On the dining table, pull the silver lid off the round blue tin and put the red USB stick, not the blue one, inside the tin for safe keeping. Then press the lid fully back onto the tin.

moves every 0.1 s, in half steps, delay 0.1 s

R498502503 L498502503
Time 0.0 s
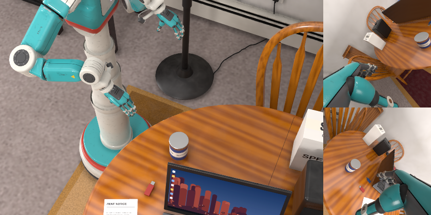C557 R465805451500600500591500458063t510492581i514569582m503570583r492570580l481569568e397776471 L500797516500600500409500542063t510508581i514431582m503430583r492430580l481431568e469800559

Lt500501500i500498500
Lt500505498i500493497m500496498r500498499
R501500503 Lt500511494i500488493m500490494r500493496l500496498
Lt499514491i500482488m500487492r500487492l499492494
Lt500512491i500488492m500488492r500486491l498488489
R498502503 Lt500508493i500491493m500490493l499490491
Li500495494r500493495l499492491
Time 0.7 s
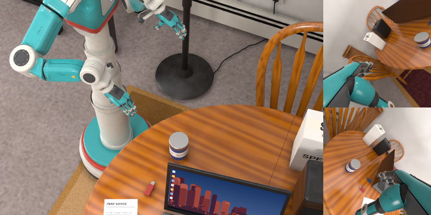C557 R465805451500600500591500458063t510492581i514569582m503570583r492570580l481569568e397775471 L500797516500600500409500542063t510522572i514416574m503417574r492417572l480423561e469800559

hold
Lr500498498
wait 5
Rt500499500i500502500 Li500499498
Rt500495498i500507497m500504498r500502499 Li500499498
Rt500489494i500513493m500510495r500507496l500504498 Li500499498
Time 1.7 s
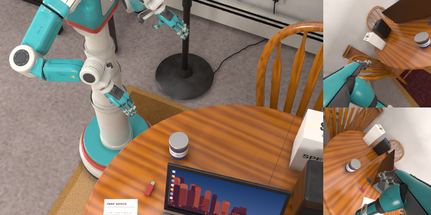C557 R465805451500600500591500458063t510491581i514571582m503570582r492570580l481569568e397776471 L500797516500600500409500542063t510525570i514413572m503412571r492412568l480417555e469800559

Rt500486490i500516489m500515490r500511494l499507495
Rt499488490i500513490m500514490r500515490l499512490 Li500498497
Ri500509492l498512488
Rt500496496i500506494r500508494
Rt501498499i500504496r500503497
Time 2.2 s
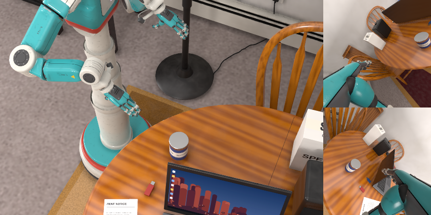C557 R465805451500600500591500458063t509477570i514586573m502587572r492586570l480580558e397776471 L500797516500600500409500542063t510525570i513413571m503412571r492412568l480417555e469800559

Ri500503497 Li501498498
Ri500502497 Li501498498
Ri500502497
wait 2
Ri500502498
hold
R501500503501500498500 L500500500
R504498501505500496500 L501498496498504499500
R509494497512502493500 L499492490498508499500e523488491
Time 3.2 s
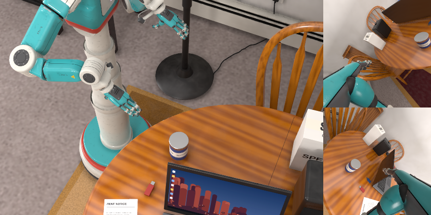C557 R465805451500600500591500458063t510475570i513587572m502587571r492588568l480583555e397776471 L500797516500600500409500542063t510525570i514412571m503412571r492412568l480417555e469800559

R516490494516504491500 L498488482500512500500i500499498e534482489
R522486493522504488500 L500482471498516499500i500499498e535476483
R528484490527504484500i501501498 L500478464498520499500i500499498e535472475
R529482488529504481500i501501498 L499474458498524499500e539466473
R529482488532504480500i500501498 L498470453497526498500i500498497e542458473
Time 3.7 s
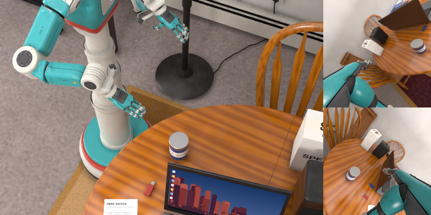C557 R470802449510598518589499455063t510475570i514588571m503587571r492588568l480583555e400774469 L500793509501600499415501553063t510525570i514413572m503412571r492412568l480417555e476796556

R529482488532504480500i500502498 L500468450497528498500i500498497e544452474
R530482487532506480500i500502497 L500468450497528498500i500498497e541448474
R531482489532506480500i500502497 L499468451497528498500e538446475
R531482489531504482500i500502497 L499468451497528498500e533442476
R529482488531504482500i500502497 L499466451497528501500e528438476
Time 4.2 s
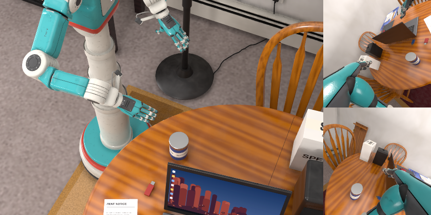C557 R479796446528585544587497451063t510475570i514587572m503587571r492588568l480583555e408775466 L500784495502600497431504573063t510525570i514412571m503412571r492412568l480417555e487785551

R529482488532506480500 L499466451497528501500i500498498e525434476
R530484491532506480500 L500468450497528498500e520434477
R530482491531504482500 L499468451497528498500e514430476
R530482491531504482500i500502498 L498468453497526498500e505430474
R530484491532504480500 L500470457497524498500e495436475
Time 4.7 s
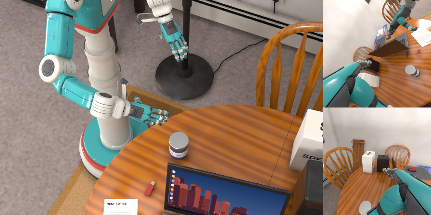C557 R489790442544560567584499446063t510475570i514587572m503587571r492588568l480583555e422778465 L500774479502600495455506589063t510525570i514412571m503412571r492412568l480417555e493765544

R529486493528504483500 L498476463497522498500e489442476
R524486497524504485500 L498480470498518499500i500499498e486444478
R517490499519504489500 L499484480498514499500i500499498e484454480
R512494501513504492500 L498490489497510501500i500499498e487466484
R506496502508502496500 L498496496497506501500
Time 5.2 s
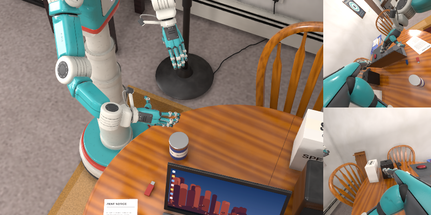C557 R497786439553537577582500443063t510475570i513588571m503587571r492588568l480583555e431778466 L501768470502600493470507595063t510525570i514413572m503412571r492412568l480417555e490754540

hold
Li500498497
hold
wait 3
R496500509 L496502509i501498498
R495500511 L494502513
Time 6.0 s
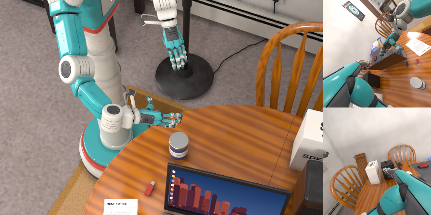C557 R497786439554534577582500443063t510475570i513588571m503587571r492588568l480583555e432777465 L501768469502600492472508596063t510525570i513412571m503412571r492412568l480417555e490753539

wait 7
Li500499498
Li500499498
Li500499498
hold
Li500498497
Li500498497
Li500498497
hold
hold
hold
Li500498498
hold
hold
hold
hold
hold
Li500499498
Li500499498
Li500499498
hold
Li500498497
Li500498497
Li500498497
hold
hold
hold
hold
hold
Li501499498
Li501499498
Li500499498
hold
Li500498497
Li500498497
hold
hold
R497504505 L498504506
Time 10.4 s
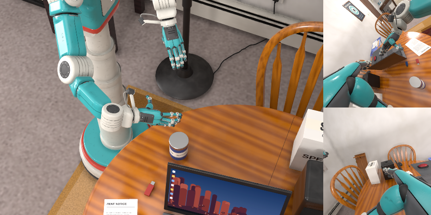C557 R497786439554534577582500443063t510475570i514589571m503587571r492588568l480583555e431778466 L500768469502600492472508596063t510525570i514413572m503412571r492412568l480417555e491754540

R497510505e507508500 L498512506e494504494
R498518506e509520501 L498520506e493514493
R498526506e510528499 L498528506e493524493
R497534505e508532498 L498534506e494530494
R497542505e507538500 L496544507e494538494
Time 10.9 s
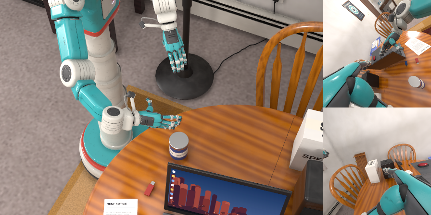C557 R497791439554534577582500443063t510475570i514589571m503587571r492588568l480583555e432784466 L501773469502600492472508596063t510525570i514412571m503412571r492412568l480417555e490761539

R498548506e509542501 L496550507e496544495
R498554506e511544502 L498556506500500500500i500499498e496548495
R497550505e510542499 L498550506e497542493
R497546505e507540497 L498546506e499538494
R498542506e507540497 L497544508e499538494
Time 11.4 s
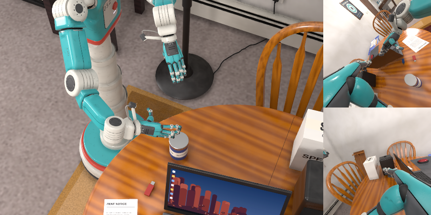C557 R497805439554534577582500443063t510475570i514589571m503587571r492588568l480583555e433797467 L501786469502600492472508596063t510525570i513412571m503412571r492412568l480417555e491774539

R498542506e507540497 L497544508e499538494
R497540505e507538497 L498542506e497536493
R497542505e507538497 L497542505e497536493
R499540504e507538497 L497542505e499534494
R499542504e507540497 L498544506e499538494
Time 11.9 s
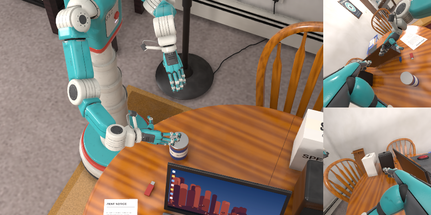C557 R497816440554534577582500443063t510475570i514589571m503587571r492588568l480583555e433809467 L500798469502600492472508596063t510525570i513412571m503412571r492412568l480417555e491787539

R497542505e507542497 L498544506e499538494
R497542505e507540497 L497542505e499536494
R498540506e507538497 L497540505e499534494
R498540506e507538497 L498540506e499534494
R498540503e507538497 L498540506e499534494
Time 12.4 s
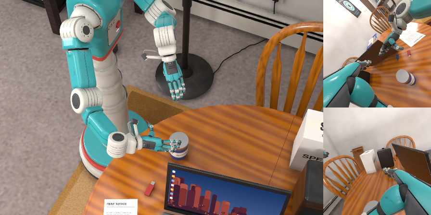C557 R497827440554534577582500443063t510475570i514589571m503587571r492588568l480583555e433821467 L500809470502600492472508596063t510525570i513412571m503412571r492412568l480417555e492799538

R498542503e505538496 L498544503e499538494
R499542504e505540496 L498544503e500536493
R498544506e507542497 L498544506e502538494
R497542505e507540497 L498542506e501538496
R497538505e505538496 L497540505e500536493
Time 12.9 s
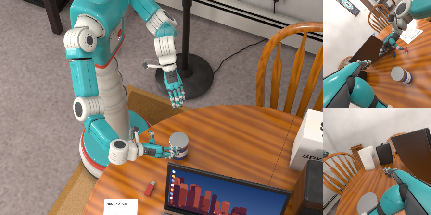C557 R497838440554534577582500443063t510475570i514589571m503587571r492588568l480583555e433833467 L501820470502600492472508596063t510525570i513411570m503412571r492412568l480417555e492811538

R498538503e505538496 L497542505e500536493
R498542503e507540497 L499542504e502536494
R499542504e507540497 L499542504e502536494
R499542504e507540497 L497542505e502538494
R498542503e505540496 L497544505e502540494
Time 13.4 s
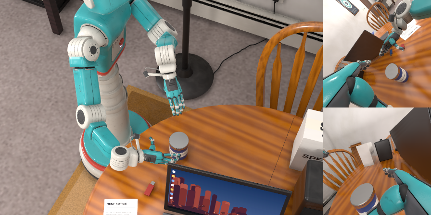C557 R497847440554534577582500443063t510475570i514589571m503587571r492588568l480583555e433843467 L501829469502600492472508596063t510525570i513411570m503412571r492412568l480417555e493820537

R498540503e505542496 L499542504e502538494
R498542503e505544496 L499544504e502540494
R498544506e507544497 L497544505e502542494
R498540506e507542497 L497542505e502538494
R498532503e505538496 L497534505e503532492
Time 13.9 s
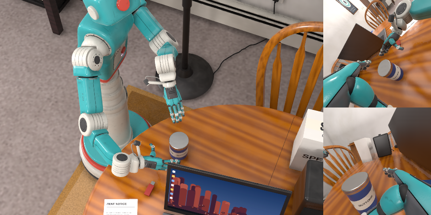C557 R497860440554534577582500443063t510475570i514589571m503587571r492588568l480583555e434858467 L500842470502600492472508596063t510525570i513411570m503412571r492412568l480417555e494836536

R498526503e504534493 L499526504e503526492
R498518503e505522496 L499518504e502514494
L497510505
L497504505
hold
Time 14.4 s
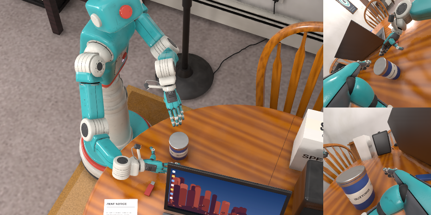C557 R497863440554534577582500443063t510475570i513589571m503587571r492588568l480583555e434863466 L500845470502600492472508596063t510525570i513411570m503412571r492412568l480417555e495840535

hold
hold
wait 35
R507504507
R519508510i500500499
R528514519499500497500
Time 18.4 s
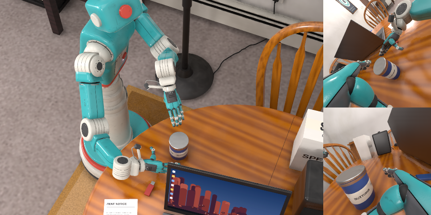C557 R498864440554534577582500443063t510475570i513589571m503587571r492588568l480583555e435863466 L500845470502600492472508596063t510525570i513411570m503412571r492412568l480417555e495840535

R533520527t499502502i500498501m500498502r500498502l501499501
R528522530
R522518532t499503503i501498501m500497503r500496503l501498502
R519510529t501502502i501500500
R514506526t501501501i501501499
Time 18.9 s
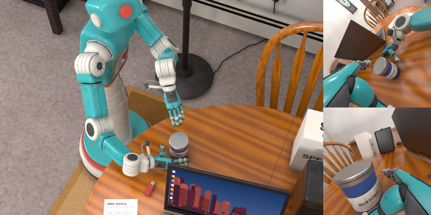C557 R505868446554534577582499443063t509477572i513584574m503586573r492586570l481580558e437867470 L500845470502600492472508596063t510525570i513411570m503412571r492412568l480417555e495840535

R509504518m500499500
R506500513
Ri500502498
hold
hold
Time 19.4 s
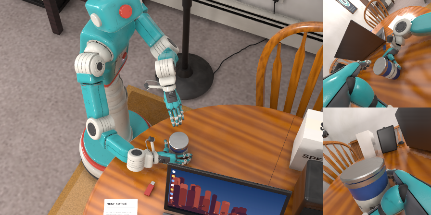C557 R508869450554534577582499443063t510478573i514583575m503584574r492584571l481579559e438868471 L500845470502600492472508596063t510525570i513411570m503412571r492412568l480417555e495840535

Rt500506505i500477508m500489508r500489508l501490508
Rt500512508i500476508
Rm500488508r500488507l500490508
Rt500510505i500495501m500486503r500486503l500490506
Rt500505502i500502500m500486501r500487501l500496502
Rt500510503i500495500m500499500l500495502
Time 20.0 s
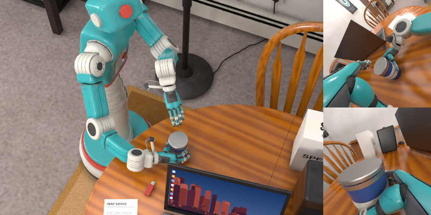C557 R508869449554534577582499443063t510489580i514563583m503567583r492567580l482565570e438868471 L500845470502600492472508596063t510525570i513411570m503412571r492412568l480417555e495840535

Rt500519504i499486500m500501500
Rt501532502i499479499m500498500r500496501
Rt501533501i499478499m500495500r500494501
Rt501532501i500476499m500494501l500499501
Ri500475498
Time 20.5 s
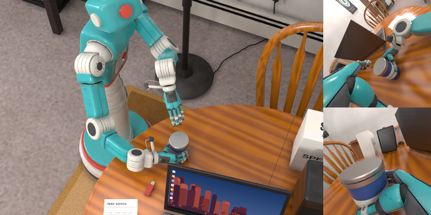C557 R508869450554534577582499443059t510495582i514563582m503565583r492563580l482562571e438868471 L500845470502600492472508596063t510525570i513411570m503412571r492412568l480417555e495840535

hold
hold
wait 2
R501502503
hold
Rt500530501
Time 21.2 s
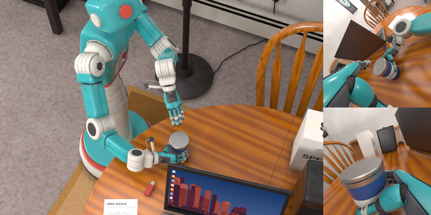C557 R508869449554534577582499443059t510494582i515563583m503564584r492563580l482561572e438868471 L500845470502600492472508596063t510525570i513411570m503412571r492412568l480417555e495840535

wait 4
Rt501529501
hold
hold
R498500506 L499504502t500499501i500501500m500502501r500502501l500500501
R497498508 L499506497m500501501r500501501
R494496516 L502506494r500501501e501482496
R490494522 L501508491t500499501i501500499m500501501r500501501e502478497
R487496530 L502510489i501499498e501476496
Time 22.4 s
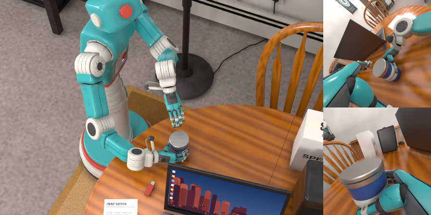C557 R508868451554534577582499443059t510494582i514563583m503564584r492563580l482561572e437869472 L501846468502600492472508596063t510524571i513414573m503413572r492413569l480418556e495839535

R487500537 L502510489t500499501i501500499m500502501r500502501l500501501e499476494
R484502542 L502510489i500499498r500501501e499474494
R484502542 L504512491t500498502i500501500m500502502r500502502l501502502e498476496
R486504536t501527501i498475497r501494500 L504514493i500500499e496482495
R490504527 L502518497t500497503i500503501m500503503r500504503l501502503e497486493
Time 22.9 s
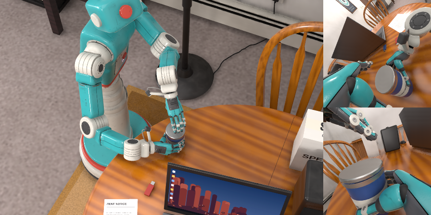C557 R504868460554534577582499443058t510495582i515562583m503563584r491562581l482561572e431873476 L502849464502600492472508596063t510523572i514416574m503415573r492415571l480419557e495835535

R494504516 L500522500i500502500m500503502r500503502
R497506508 L499524502t500498501i500502500m500504502r500503502l501502503
L498526503t500498501i500501499r500502501
R499504502 L497526505501500498500i500500499m500501501e502502504
L498522506i500498498e505496503
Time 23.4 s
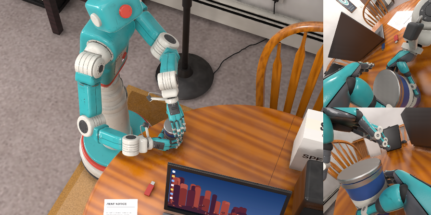C557 R503869463554534577582499443058t510494582i514562583m503563584r492562580l482561572e429875478 L502855463502600492472508596063t510519575i514422578m503420577r492419574l481422560e495836535

L499514504i500497497e502494501
Li500497497
hold
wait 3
L499502502
hold
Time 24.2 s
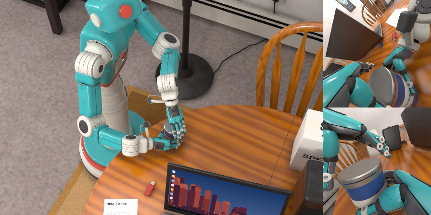C557 R503869463554534577582499443058t510494582i514562583m503563584r492561580l482561572e429875478 L502857463502600493472507596063t510518576i513422578m503420577r492420574l481422561e496836536

hold
hold
L499500509t500495503i501503501m500505503r500504503l500504503
L500500514497500501500t500494503i500511505m500503501r500511506l500509507
Lt500499501i500511505m500505503r500504503l500504504
Lt500491504i500509502m500513504r500512504l500510506
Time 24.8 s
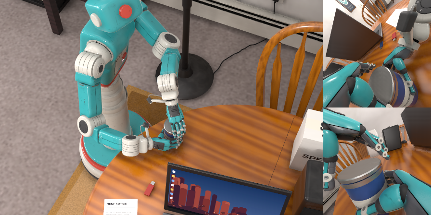C557 R503869463554534577582499443058t510494582i514562583m503563584r492561580l482561572e429875478 L503857464502600492472508596063t510514578i514429581m503423579r492426578l481428565e497837537

R499504502 Lt500492504i500503501m500512504r500511502l501510505
Lt500491504i500499500m500511503
Lm500506501r500506500
Lt500498500i500502500m500501500r500503500l500501501
Lt500485503i500511502m500503500r500501500
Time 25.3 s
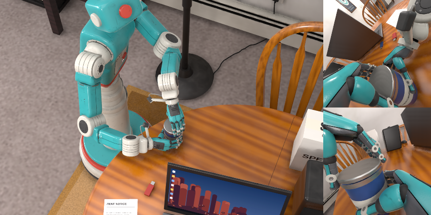C557 R503869463554534577582499443058t510494582i514561583m503563584r492561580l482561572e429875478 L503857464502600492472508596063t510509581i514432582m503435583r492437580l482438571e497837537

Lt501472503i500517503m500507500r500503500
Lt501464500i500519502m500511500r500505500
Li499518502r500506500
Li499519502r501507500
Lt501467499
hold
Lt500468499
Rt502528502i499475498m499497500r499494501
L498498503e501484498
L498496503e503480499
L499494504e501482498
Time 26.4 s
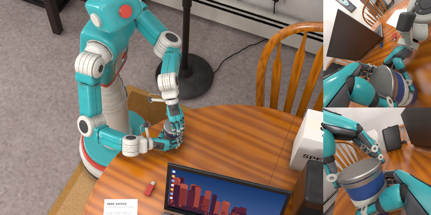C557 R503869463554534577582499443059t510493582i515561583m502563584r492561581l482561572e429875478 L503857464502600492472508596060t510505582i514434583m502435583r492437580l482438571e497836537

Rt501528502m500498500r500496500 L498492506e501484496
L497492505e499484497
L498496503e498486496
L499496504e498488496
L499494504e498486499
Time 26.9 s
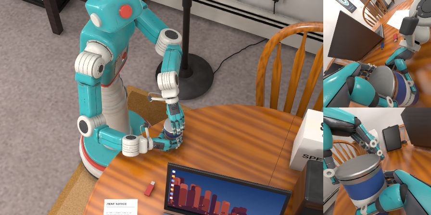C557 R503869463554534577582499443059t511493582i515562583m502563584r492561581l482561572e429875478 L503855464502600492472508596060t510505582i515433583m502436583r492438580l482438571e498832537

L497488505e498482496
L498482503t499469499i498520501m501511499r501508501e496474495
Rt500528502m501497500r500495500 L499474504e495472497
L499472504e493472496
L497482505i498518502r501506500e494478494
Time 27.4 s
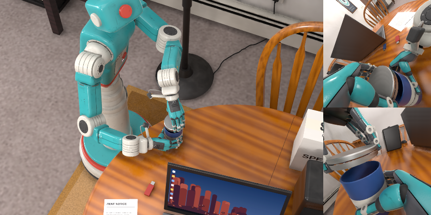C557 R503869463554534577582499443059t510493582i515562583m503563584r492561581l482561572e429874478 L503849464502600492472508596060t509505582i514435583m502436583r492438581l482438571e498827537

hold
hold
hold
R499500502500500500500
hold
hold
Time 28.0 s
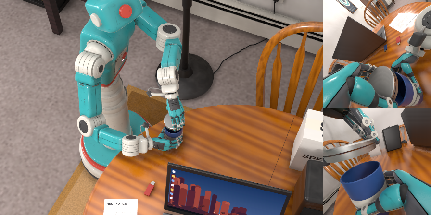C557 R503868463554534577582499443059t510493582i514562583m503563584r491561580l482561572e429875478 L503848464502600492472508596060t509505582i513434583m502436583r491438580l482438571e498826537

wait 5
Rt500527502i499477498m500498500r501494501 L501500506
Rt500513502i499489500m500499500r500497500 L509500511500496500500t498475501i499515502m501508500
Rt500499500i500501500m500501500r500501500 L524500518500492500500t498480502i499513502m501506500e509488511
Rt500498499i500502500m500503500r500503500l500502499 L544500527500488500500t498483502i499511502r502505501e518476517
Rt500496498i500504500m500505500r500505500l500504498 L559500534500484500500t499485502i498509502m501505500e521476526
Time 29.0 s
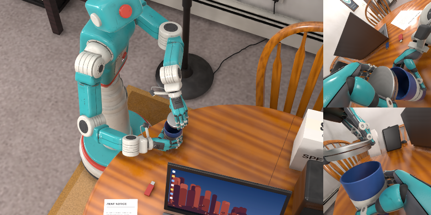C557 R503868463554534577582499443062t510492581i515563583m503564584r491562581l482561572e429874478 L507848466502600492469508595061t508506581i514434583m503436583r492438580l482438571e500825539

Rt500492495i500512496m500514494r500516495l500512493e505498496 L567498540500482500500t500486503r501504500e519482525
Rt500486491i500519490m500515493r500517493l499518488 L569498541500480500500t500487503i498508502m501504500r501502500e518490524
Rt499490493i499516491m500514492 L567498540501480498500e513494516
R497500501t500494496m500509495r500509494 L564498538501482498500t501487503i499506501m501503500
R492496494495500504500 L548498532500486500500m501502500
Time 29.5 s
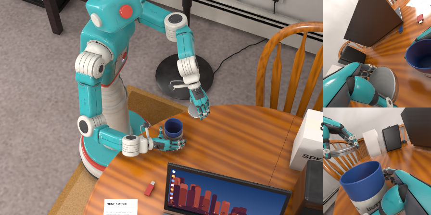C557 R503868463554534577582499443063t510479573i514582574m503582576r492581574l481578560e429875478 L527847476504600493452508587063t508509581i513433583m503436583r492437581l482438571e506821547

R486494486487498508500m500502498l499503497 L532500524500490500500t501487503
R477486470480498513500 L514502514m500503500r500502500
R470478458474498514500t500501500m500498500r500499501l500501499 L503502507
R468478457470498516500t500505503i500497502m500497502
R472482460469498518500t500502502i500498502r500498502l501498502
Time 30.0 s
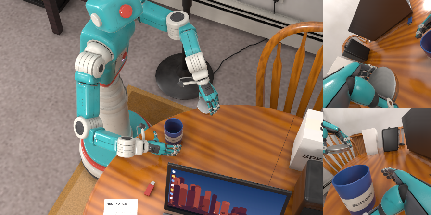C557 R498865455549551571583498444063t510479573i514583574m503583574r491584572l480580558e426870472 L532847478504600494448508585063t509508581i514433583m503436583r492438580l482438571e507822548

R480488465468496520500t500502501i500498501m500501500
R487496470468496520500t500506503i500496502m500499500r500497502l501498502
R489500473466498518500t500501501i500498501m500499500l500499501
R490502475467498517500t500502501i500497502m500498501r500497502l500498502 Lt501488503r501502500
R489502476469498518500t500497499i500499501m500497503 Li498505501
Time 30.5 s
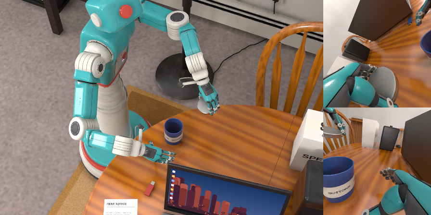C557 R493864444535579550585496447063t510484577i514579576m503581576r492580575l481578561e425860464 L531847478504600494448508585063t509509581i514434583m502436583r492438580l482438571e507822548

R489500476468498520500t500499499m500500501r500498502l500498502 Lt501488503
R489500476466496518500t500505502i500497501m500498500 Lm501502500
R490502475466496518500t500503502i500498502m500497502r500497501l500498502
R490502475468498520500t500503502i500499501m500499501r500498501
R489502476469498518500t500505502i500497501m500498501r500497501l500497502
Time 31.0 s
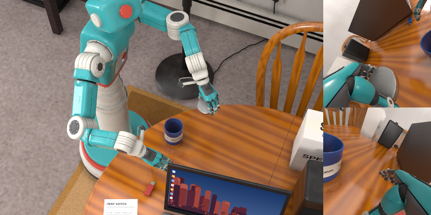C557 R490864436518595525587496451063t510486578i514576579m503578578r492576577l481575563e425853460 L531847478504600494448508585063t510509581i513433583m503436583r492438580l482438571e507821548

R489502476467498517500t500501501i500498501m500497502
R489504476466496518500t500502501i500496502m500499501r500497502l500498502
R489504476468496520500t500497499i500499501m500497502r500498501 Lt499488503i499505501r500502501
R489502476469498518500t500500499m500499500r500498502l500498502
R489504476467498517500t500507502i500497501m500496501
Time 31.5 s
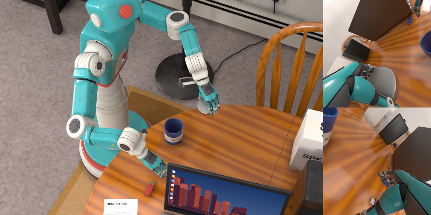C557 R488865429503600499589497454063t510488579i513573580m503575580r492574578l481572565e426850459 L532847478504600494448508585063t510509581i513433583m503436583r492438581l482438571e507821548

R489504476466498518500t500504502i500498501m500498501r500498501l500498502 Lt499487503i500505501r500501500
R489504476466498518500t500504502m500499501r500498501
R489504476468496520500t500498500i500499501m500497502r500497501l500498501
R489506476469496518500t500501501i500501500m500501500
R488504478470498516500t500505501i500497501m500498500
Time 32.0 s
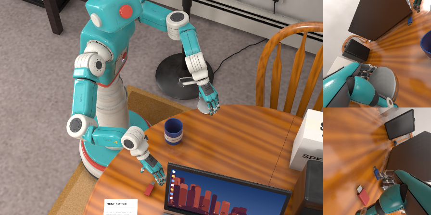C557 R486866421487594469590499457063t510491581i513571581m503572581r492571580l481569567e426848458 L532847478504600494448508585063t509508581i514433583m503435583r492437581l482438571e507821548

R489504483477498513500t500501501i500499501m500500501
R493502488484498509500t500504501i500497501m500498501
R496502495491500503500t500498499i501500500m500498501
R496502502496500502500t500499500 Lt501488502i498506501r501502500
R497502505i500501500
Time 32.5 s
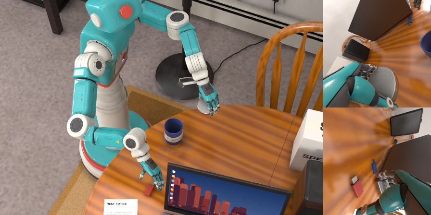C557 R484866416479587455591500458063t510494582i514569582m503570582r492570580l481568568e426848458 L532847478504600494448508585063t509508581i514433583m503435583r492437581l482438571e507821548

hold
hold
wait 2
L496502507
hold
hold
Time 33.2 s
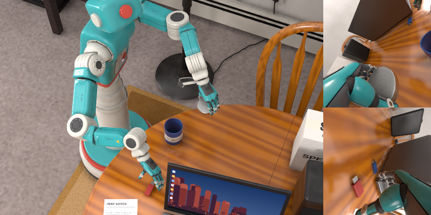C557 R484866416479587455591501459063t510493581i514569582m503570582r492570580l481568568e426848458 L531847478504600494448508585063t510507581i513434583m503436583r492438581l482438571e507821548

hold
Rm500499500
Ri499500500m500490500r500495501l500499501
Ri498500500m500469490r500475497l501489504
Rt500499500i497500500m501464477r501459480l504467500
Ri497500500m501471469r502464467l505458482
Rm501487475r501481469l503470470
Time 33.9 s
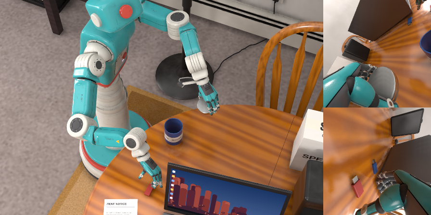C557 R484866416479587455591501459049t510492581i511569582m503533562r493531564l485538568e426848458 L531847478504600494448508585063t510507581i513434583m503436583r492438581l482438571e507821548

Rl501487473
Rl500499486
Rr500500496l501500496
R498506503t500514501i500488501l501501497
R498514503
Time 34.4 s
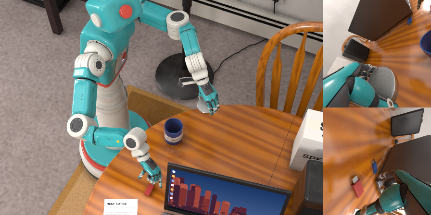C557 R484866416479587455591501459047t510492581i510569582m504529549r493527545l486525541e426848458 L531847478504600494448508585063t510507581i513434583m503436583r492438581l482438571e507821548

R499524504500498500500t500511501i500490501 Lt500489503i500505501m500503500r500502500
R501532506498496499500t500505500i500496500r500500499
R499534504498496499500t500501500
R498528503
R498522503t500501500i500497500
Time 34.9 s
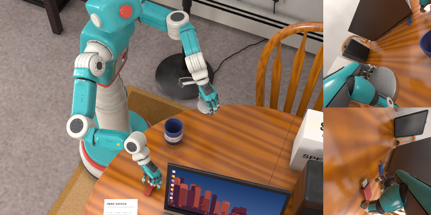C557 R484873417480587454592500461027t510506582i510556583m504529549r493527543l486526539e425850459 L531847478504600494448508585063t509509581i514433583m502436583r492438581l482438571e507821548

R499514504t501510499i501489499m501500499r500500499l500500499
R498508503t500502500i500498500m501500500r501500500l500500501
R498504503500500500500t500499500i500503500r500500501l500500501
Rt500495500i500507500m500500501r500500501
Rt500504500i500495500
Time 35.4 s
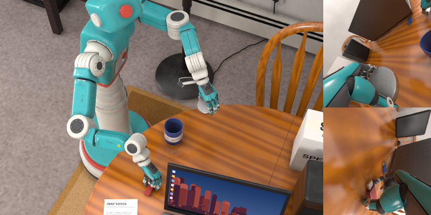C557 R485875417480587454592500461023t509508582i510553583m505529549r493527544l486526540e425851459 L531847478504600494448508585063t509509581i514433583m502436583r492438581l482438571e507822548

Rt500504500i500495500
hold
R496502502t501505500i501493500
Rt501505500
Rt501505500i501493500
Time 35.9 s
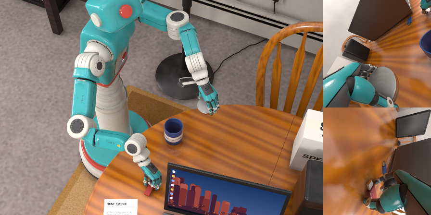C557 R485875417481587454592500461016t509513582i509549583m504529549r493527544l486526540e425851459 L531847478504600494448508585063t509509581i514433583m502436583r492438581l482438571e507822548

Rt501505500i501492500
Rt501506500i501491500 Lt501487503i498504501
Ri501491499
Rt500505500i501489499
Rt501506498i502488497
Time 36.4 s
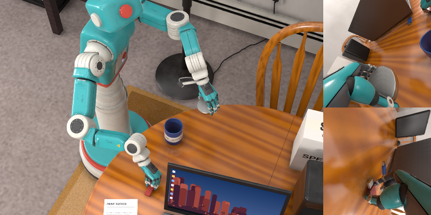C557 R485875417481587454592500461009t510517583i509545584m504529549r493527544l486526540e425851459 L531847478504600494448508585063t511508581i513432583m502435583r492438580l482438571e507822548

Rt501513496i503482494m500500498r500500498l500500498 Lt498489502i500506501
Rt502519492i504477489
Rt502520492l501500498
Rt502520492i504477490m500500498r500500498l501500498
Rt502519493m500500498
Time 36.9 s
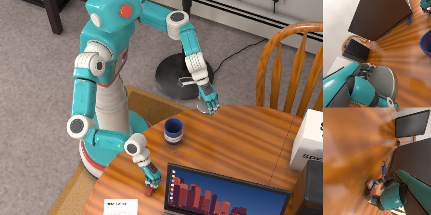C557 R484875417481587454592500461007t510519582i511543584m504529547r493527542l486526537e425851459 L531847478504600494448508585063t510507581i514433583m502435583r491437580l482438571e507822548

Rm500500498r500500498
hold
Rm500500498r500500498l500500498
R498502503
R498496503503500499500
R498486503506498499500t503519493m500500498r500501499l500501499
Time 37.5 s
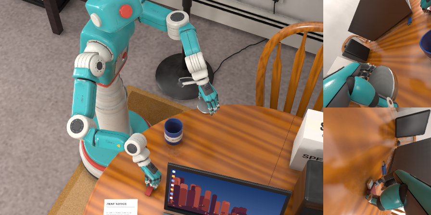C557 R485875417481587455592500461008t510518582i511542584m504529544r494526539l486526535e425851459 L531847478504600494448508585063t510507581i514433583m502435583r491437580l482438571e507822548

R499468509508498498500t503517494i503480492r500501499
R503452521512498496500t502512497i501485496m500500498
R511440538520498492500t502510498i502487497r500501499
R518434553527496489500t501511497i502487496
R521432562531494489500t501512497i502488496m500500501r500501500 Lt498490502m501504500
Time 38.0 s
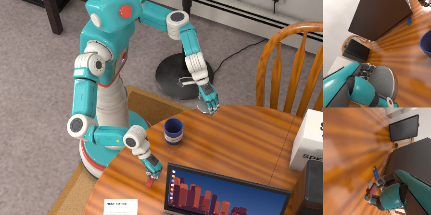C557 R487864422485593466593501463009t511517583i510542584m504529542r494528537l486527534e426848458 L531847478504600494448508585063t510507581i514433583m502435583r491437580l482438571e507821548

R523432566533494490500t501514496i501487496
R522432568531494489500t501516495i502486495
R522434568531494489500t501517494i503484494m500501499
R524444569532496488500t501515496i503485495
R525458571534496489500t501516495i503483494r500500499e541484503
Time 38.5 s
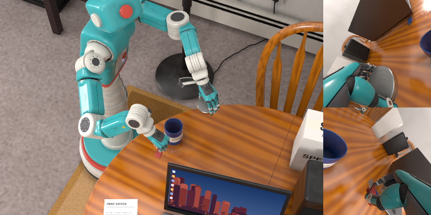C557 R494844442497600496595502468008t511518582i511542584m505530542r494528538l486527534e439844457 L531847478504600494448508585063t508507581i514433583m503435583r492437580l482438571e507821548

R525476574534494489500t501514496i502485495e529490503
R527494575532494488500t501512497i501486496e524504507
R527504575532496488500t501514496i501485495 Lt501489502
R526506573531496489500t501512497i500487496
R520506557524496492500i501488496m500500501r500500501
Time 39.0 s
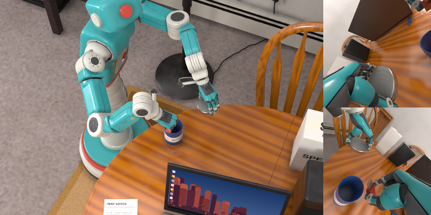C557 R502841462507596526596500473009t510517582i510542584m505530542r494528537l486527534e445846459 L531847478504600494448508585062t509507581i514433583m503435583r492437580l482438571e507821548

R512504539516496494500
R506502521l500500501
R500502507503500499500
R498502503
hold
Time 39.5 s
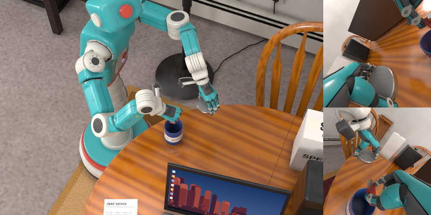C557 R504842467509594533597500475009t510517583i510542584m505530542r494528538l486527535e446847460 L531847478504600494448508585062t510506581i514433583m503435583r492437580l482438571e507821548

hold
R498510503
R499520502
R499534502
R498546503
R496550502
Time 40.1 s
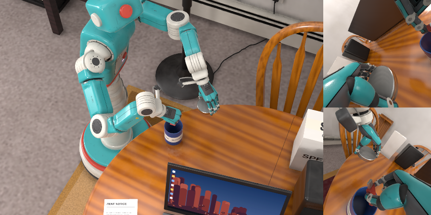C557 R504847467509594533597500475009t510517583i510542584m505530542r494528538l486527535e443851461 L531847478504600494448508585062t510506581i514433583m503435583r492437580l482438571e507821548

R497548501
R499540502
R498532503
R498522503
R498512503t501509498i502491498
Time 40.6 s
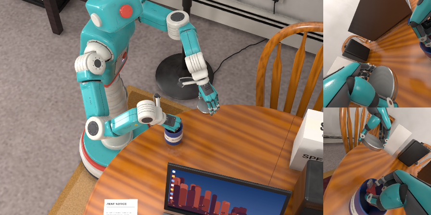C557 R504857467509594533597500475009t510517583i510542584m505530542r494528538l486527535e440856462 L531847478504600494448508585062t510506581i514433583m503435583r492437580l482438571e507821548

R499506502t500503499i500497499
Rt500499500i500501500
R498502503t500497500i499503500
Rt500495500i499505500
Rt500495500i500506499m500500501r500500501l500499502
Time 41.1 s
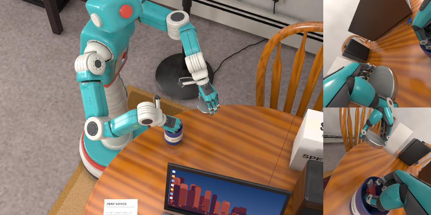C557 R504858467509594533597500475012t510515583i509545584m505530543r494528538l486527535e439856462 L531847478504600494448508585062t510506581i514433583m503435583r492437580l482438571e507821548

Rt500499500i501503499m500499504r500499504
Rt500502500i501500499m500499503
Rm500500504l500500501
Ri500499500m500500503r500499502l500500502
hold
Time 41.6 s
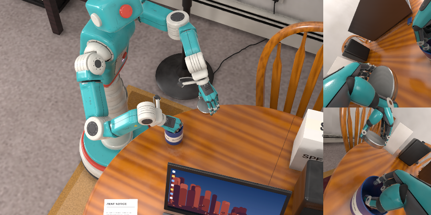C557 R504858467509594533597500475015t510514583i510548583m505529546r494527542l486526537e439856462 L531847478504600494448508585062t510506581i514433583m503435583r492437580l482438571e507821548

hold
R498494503r500500501
R499486502t500499500i500501500l501500501 Lt499491502i499506502m499503500r501503500
R497474501m500500501
R494466498498498499500t500496500i500504500
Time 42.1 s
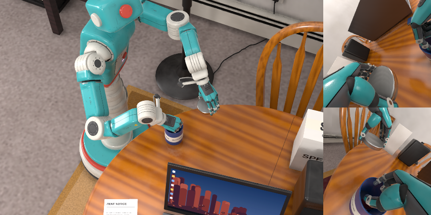C557 R504855466509594533597500475015t510514583i510548583m505529548r494527544l486526539e441854462 L531847478504600494448508585063t509507581i514433583m502435583r492438580l482438571e507821548

R483466489496494499500
R473474475493488500500t500496500i500504500 L491502503
R461484462490482501500t500495500i500505500 L473502494500506500500
R451492451487478501500 L455504485500512500500
R444496446484476502500t500494500i500506500 L436504474500518500500
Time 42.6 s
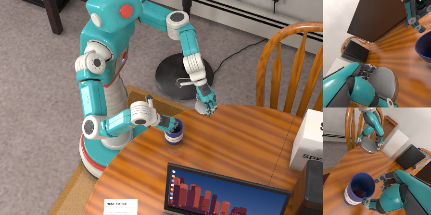C557 R498849459505596528599499485023t510509583i510554583m505529549r494527544l486526539e438850459 L528847477504600494450507586063t509508581i514433583m502436583r492438580l482438571e507821548

R444496446484476502500t500494500i500505500 L420504469500522500500
R446498447484476502500 L415506465500524500500
R452500454487478501500 L418506468499522502500
R464500467490484501500 L434504476499518502500
R474500481493490500500 L455504485498512499500
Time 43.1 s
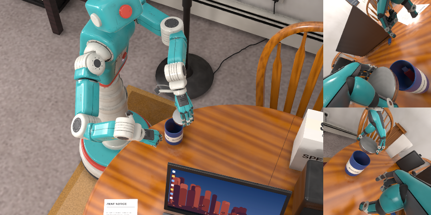C557 R484848444500599516600499507032t510502583i510559583m505529549r494527544l486526539e430845457 L507848467502600493469507595063t509508581i514433583m502436583r492438580l482438571e501822540

R486500493 L477502495498506499500
hold
hold
L498502506
Li499505501m501503500
hold
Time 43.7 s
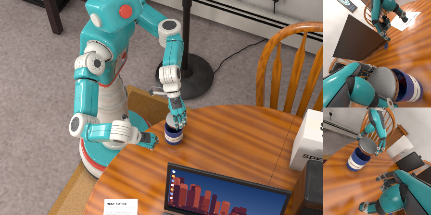C557 R482848442499599514600500509032t510502583i510559583m505529549r494527544l486526539e429844457 L504848465502600492472508596063t509508581i514433583m502436583r492438580l482438571e500822539

hold
hold
hold
R497504505
hold
hold
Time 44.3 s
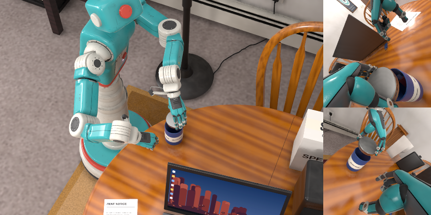C557 R482848443499599514600500509032t510502583i510559583m505529549r494527544l486526539e429844457 L504848465502600492472508596063t509508581i513434583m502436583r492438580l482438571e500822539

hold
L495504504498500506500
L494510501496500514500
R498502503 L494516501490500522500e505508503
L494520501490500527500t501489503m501503500r500503501e506506506
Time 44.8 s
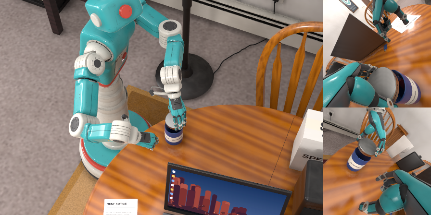C557 R482848442499599514600500509032t510502583i510559583m505529549r494527544l486526539e429844457 L503850465493599489471508595063t509508581i513434583m502436583r492438580l482438571e501824540

L494520501491500521500
L494520501494500513500
L495520504r500501500
L497520505
L497516505
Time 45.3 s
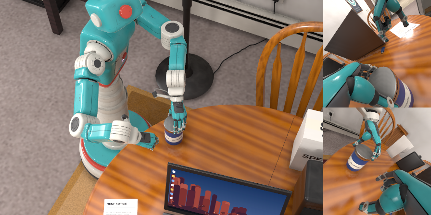C557 R482848442499599514600500509032t510502583i510559583m505529549r494527544l486526539e429844457 L503854464482597485470509595063t510509581i513434583m503436583r491438581l482438571e502826541

L497512505
hold
Lt499488503
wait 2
L499502504t498478503i499509502m501505500r501503500
L499504504t499465501i499516502m501509499r501504500
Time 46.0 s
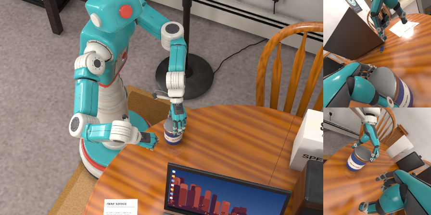C557 R482848442499599514600500509032t510502583i510559583m505529549r494527544l486526539e429844457 L502856464482597485470509595063t510509581i513433583m503436583r491438581l482438571e502828541

L498506506t499463500i499518502m501510499r501505500
L498508506t500464499i499519502r501506500
L498510503m501512499
L498510503t499466498i498521501r501507501
L498514503i498521502
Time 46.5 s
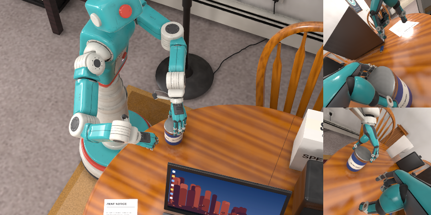C557 R482848443499599514600500509032t510502583i510559583m505529549r494527544l486526539e429844457 L503857464482597485470509595060t510504582i514433583m503435582r492438580l482438571e502828541

L498518503
L498520503
L498522503
Lt501463497i500522502m500511500r500503500
hold
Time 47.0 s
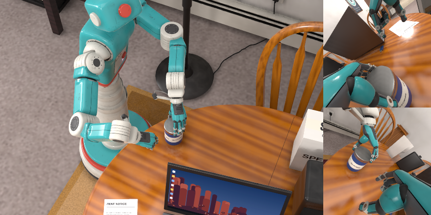C557 R482848443499599514600500509032t510502583i510559583m505529549r494527544l486526539e429844457 L502857464483597484470510595060t511503582i514432583m503435582r492437581l482438571e502829540

hold
hold
Rt500490499i500510499 L497512501t500482501i499511502m500506500r500502500
L496506502t499500500i499500500m500501500r500500501
L496506502t500502500i500498499m500498500r500498500l500498499
Lt500503500i500496498m500496500r500496500l500496498
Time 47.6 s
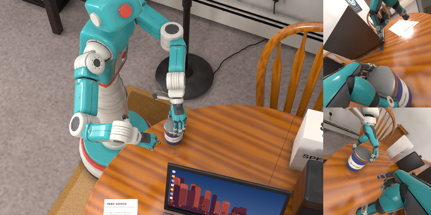C557 R482848442499599515600500509045t510494582i510568582m505529549r494527544l486526539e429844457 L503857464482597485470509595063t511506582i515432582m503434582r492436581l482438571e502829540

L497504505t500506497i500490494m500488496r500488496l500490494
Lt499513492i499483488m500483491r500483492l499484489
Lt501515489i499486490m500487493
L497500505t498509494i499495497r500491495
L497492505t498502498
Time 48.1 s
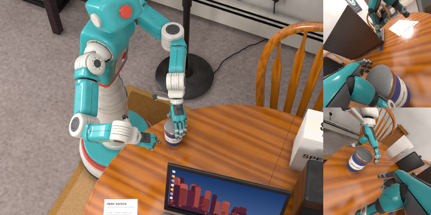C557 R482848442499599514600500509047t510492581i510569582m505529549r494527544l486526539e429844457 L503858464482597485470509595063t512522572i514415572m503417575r492419573l481422561e502829541

L497482505i500500501r500498498l499497497
L498466506t500491505i500505503m500503501
L498454511t500502498i500498498m500497497r500496497l499497496
L496446524l499497497
Re507500500 L497444541t500507495i500494496m500494496r500496497l499497496e516454530
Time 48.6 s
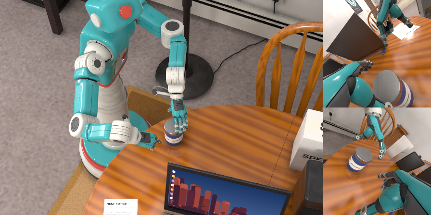C557 R482848442499599514600500509047t510492581i510569582m505529549r494527544l486526539e429844457 L502849465482597485470509595063t510519574i514417574m503417574r492415571l480420558e502825541

L496446557e525450545
L496452564i500498498e525458553
L495464554t500501499e518476541
L496476538e510486525
L497488519
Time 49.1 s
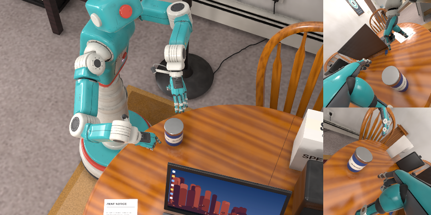C557 R482848443499599514600500509047t510492581i510569582m505529549r494527544l486526539e429845457 L502836478482597485470510595063t510525570i514413570m503412571r491412568l480417555e509814554

hold
L499502504
hold
hold
hold
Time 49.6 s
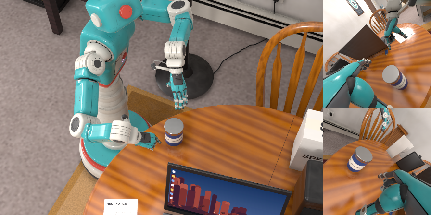C557 R482848442499599514600500509047t510492581i510569582m505529549r494527544l486526539e429845457 L502836479482597485470509595063t510525570i514413570m503412571r491412568l480417555e509814555

hold
hold
hold
hold
hold
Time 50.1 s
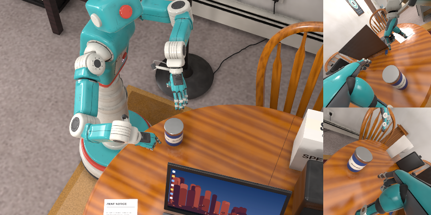C557 R482848442499599514600500509047t510492581i510569582m505529549r494527544l486526539e429845457 L502836479482597485470509595063t510525570i514413570m503412571r491412568l480417555e509814555

done
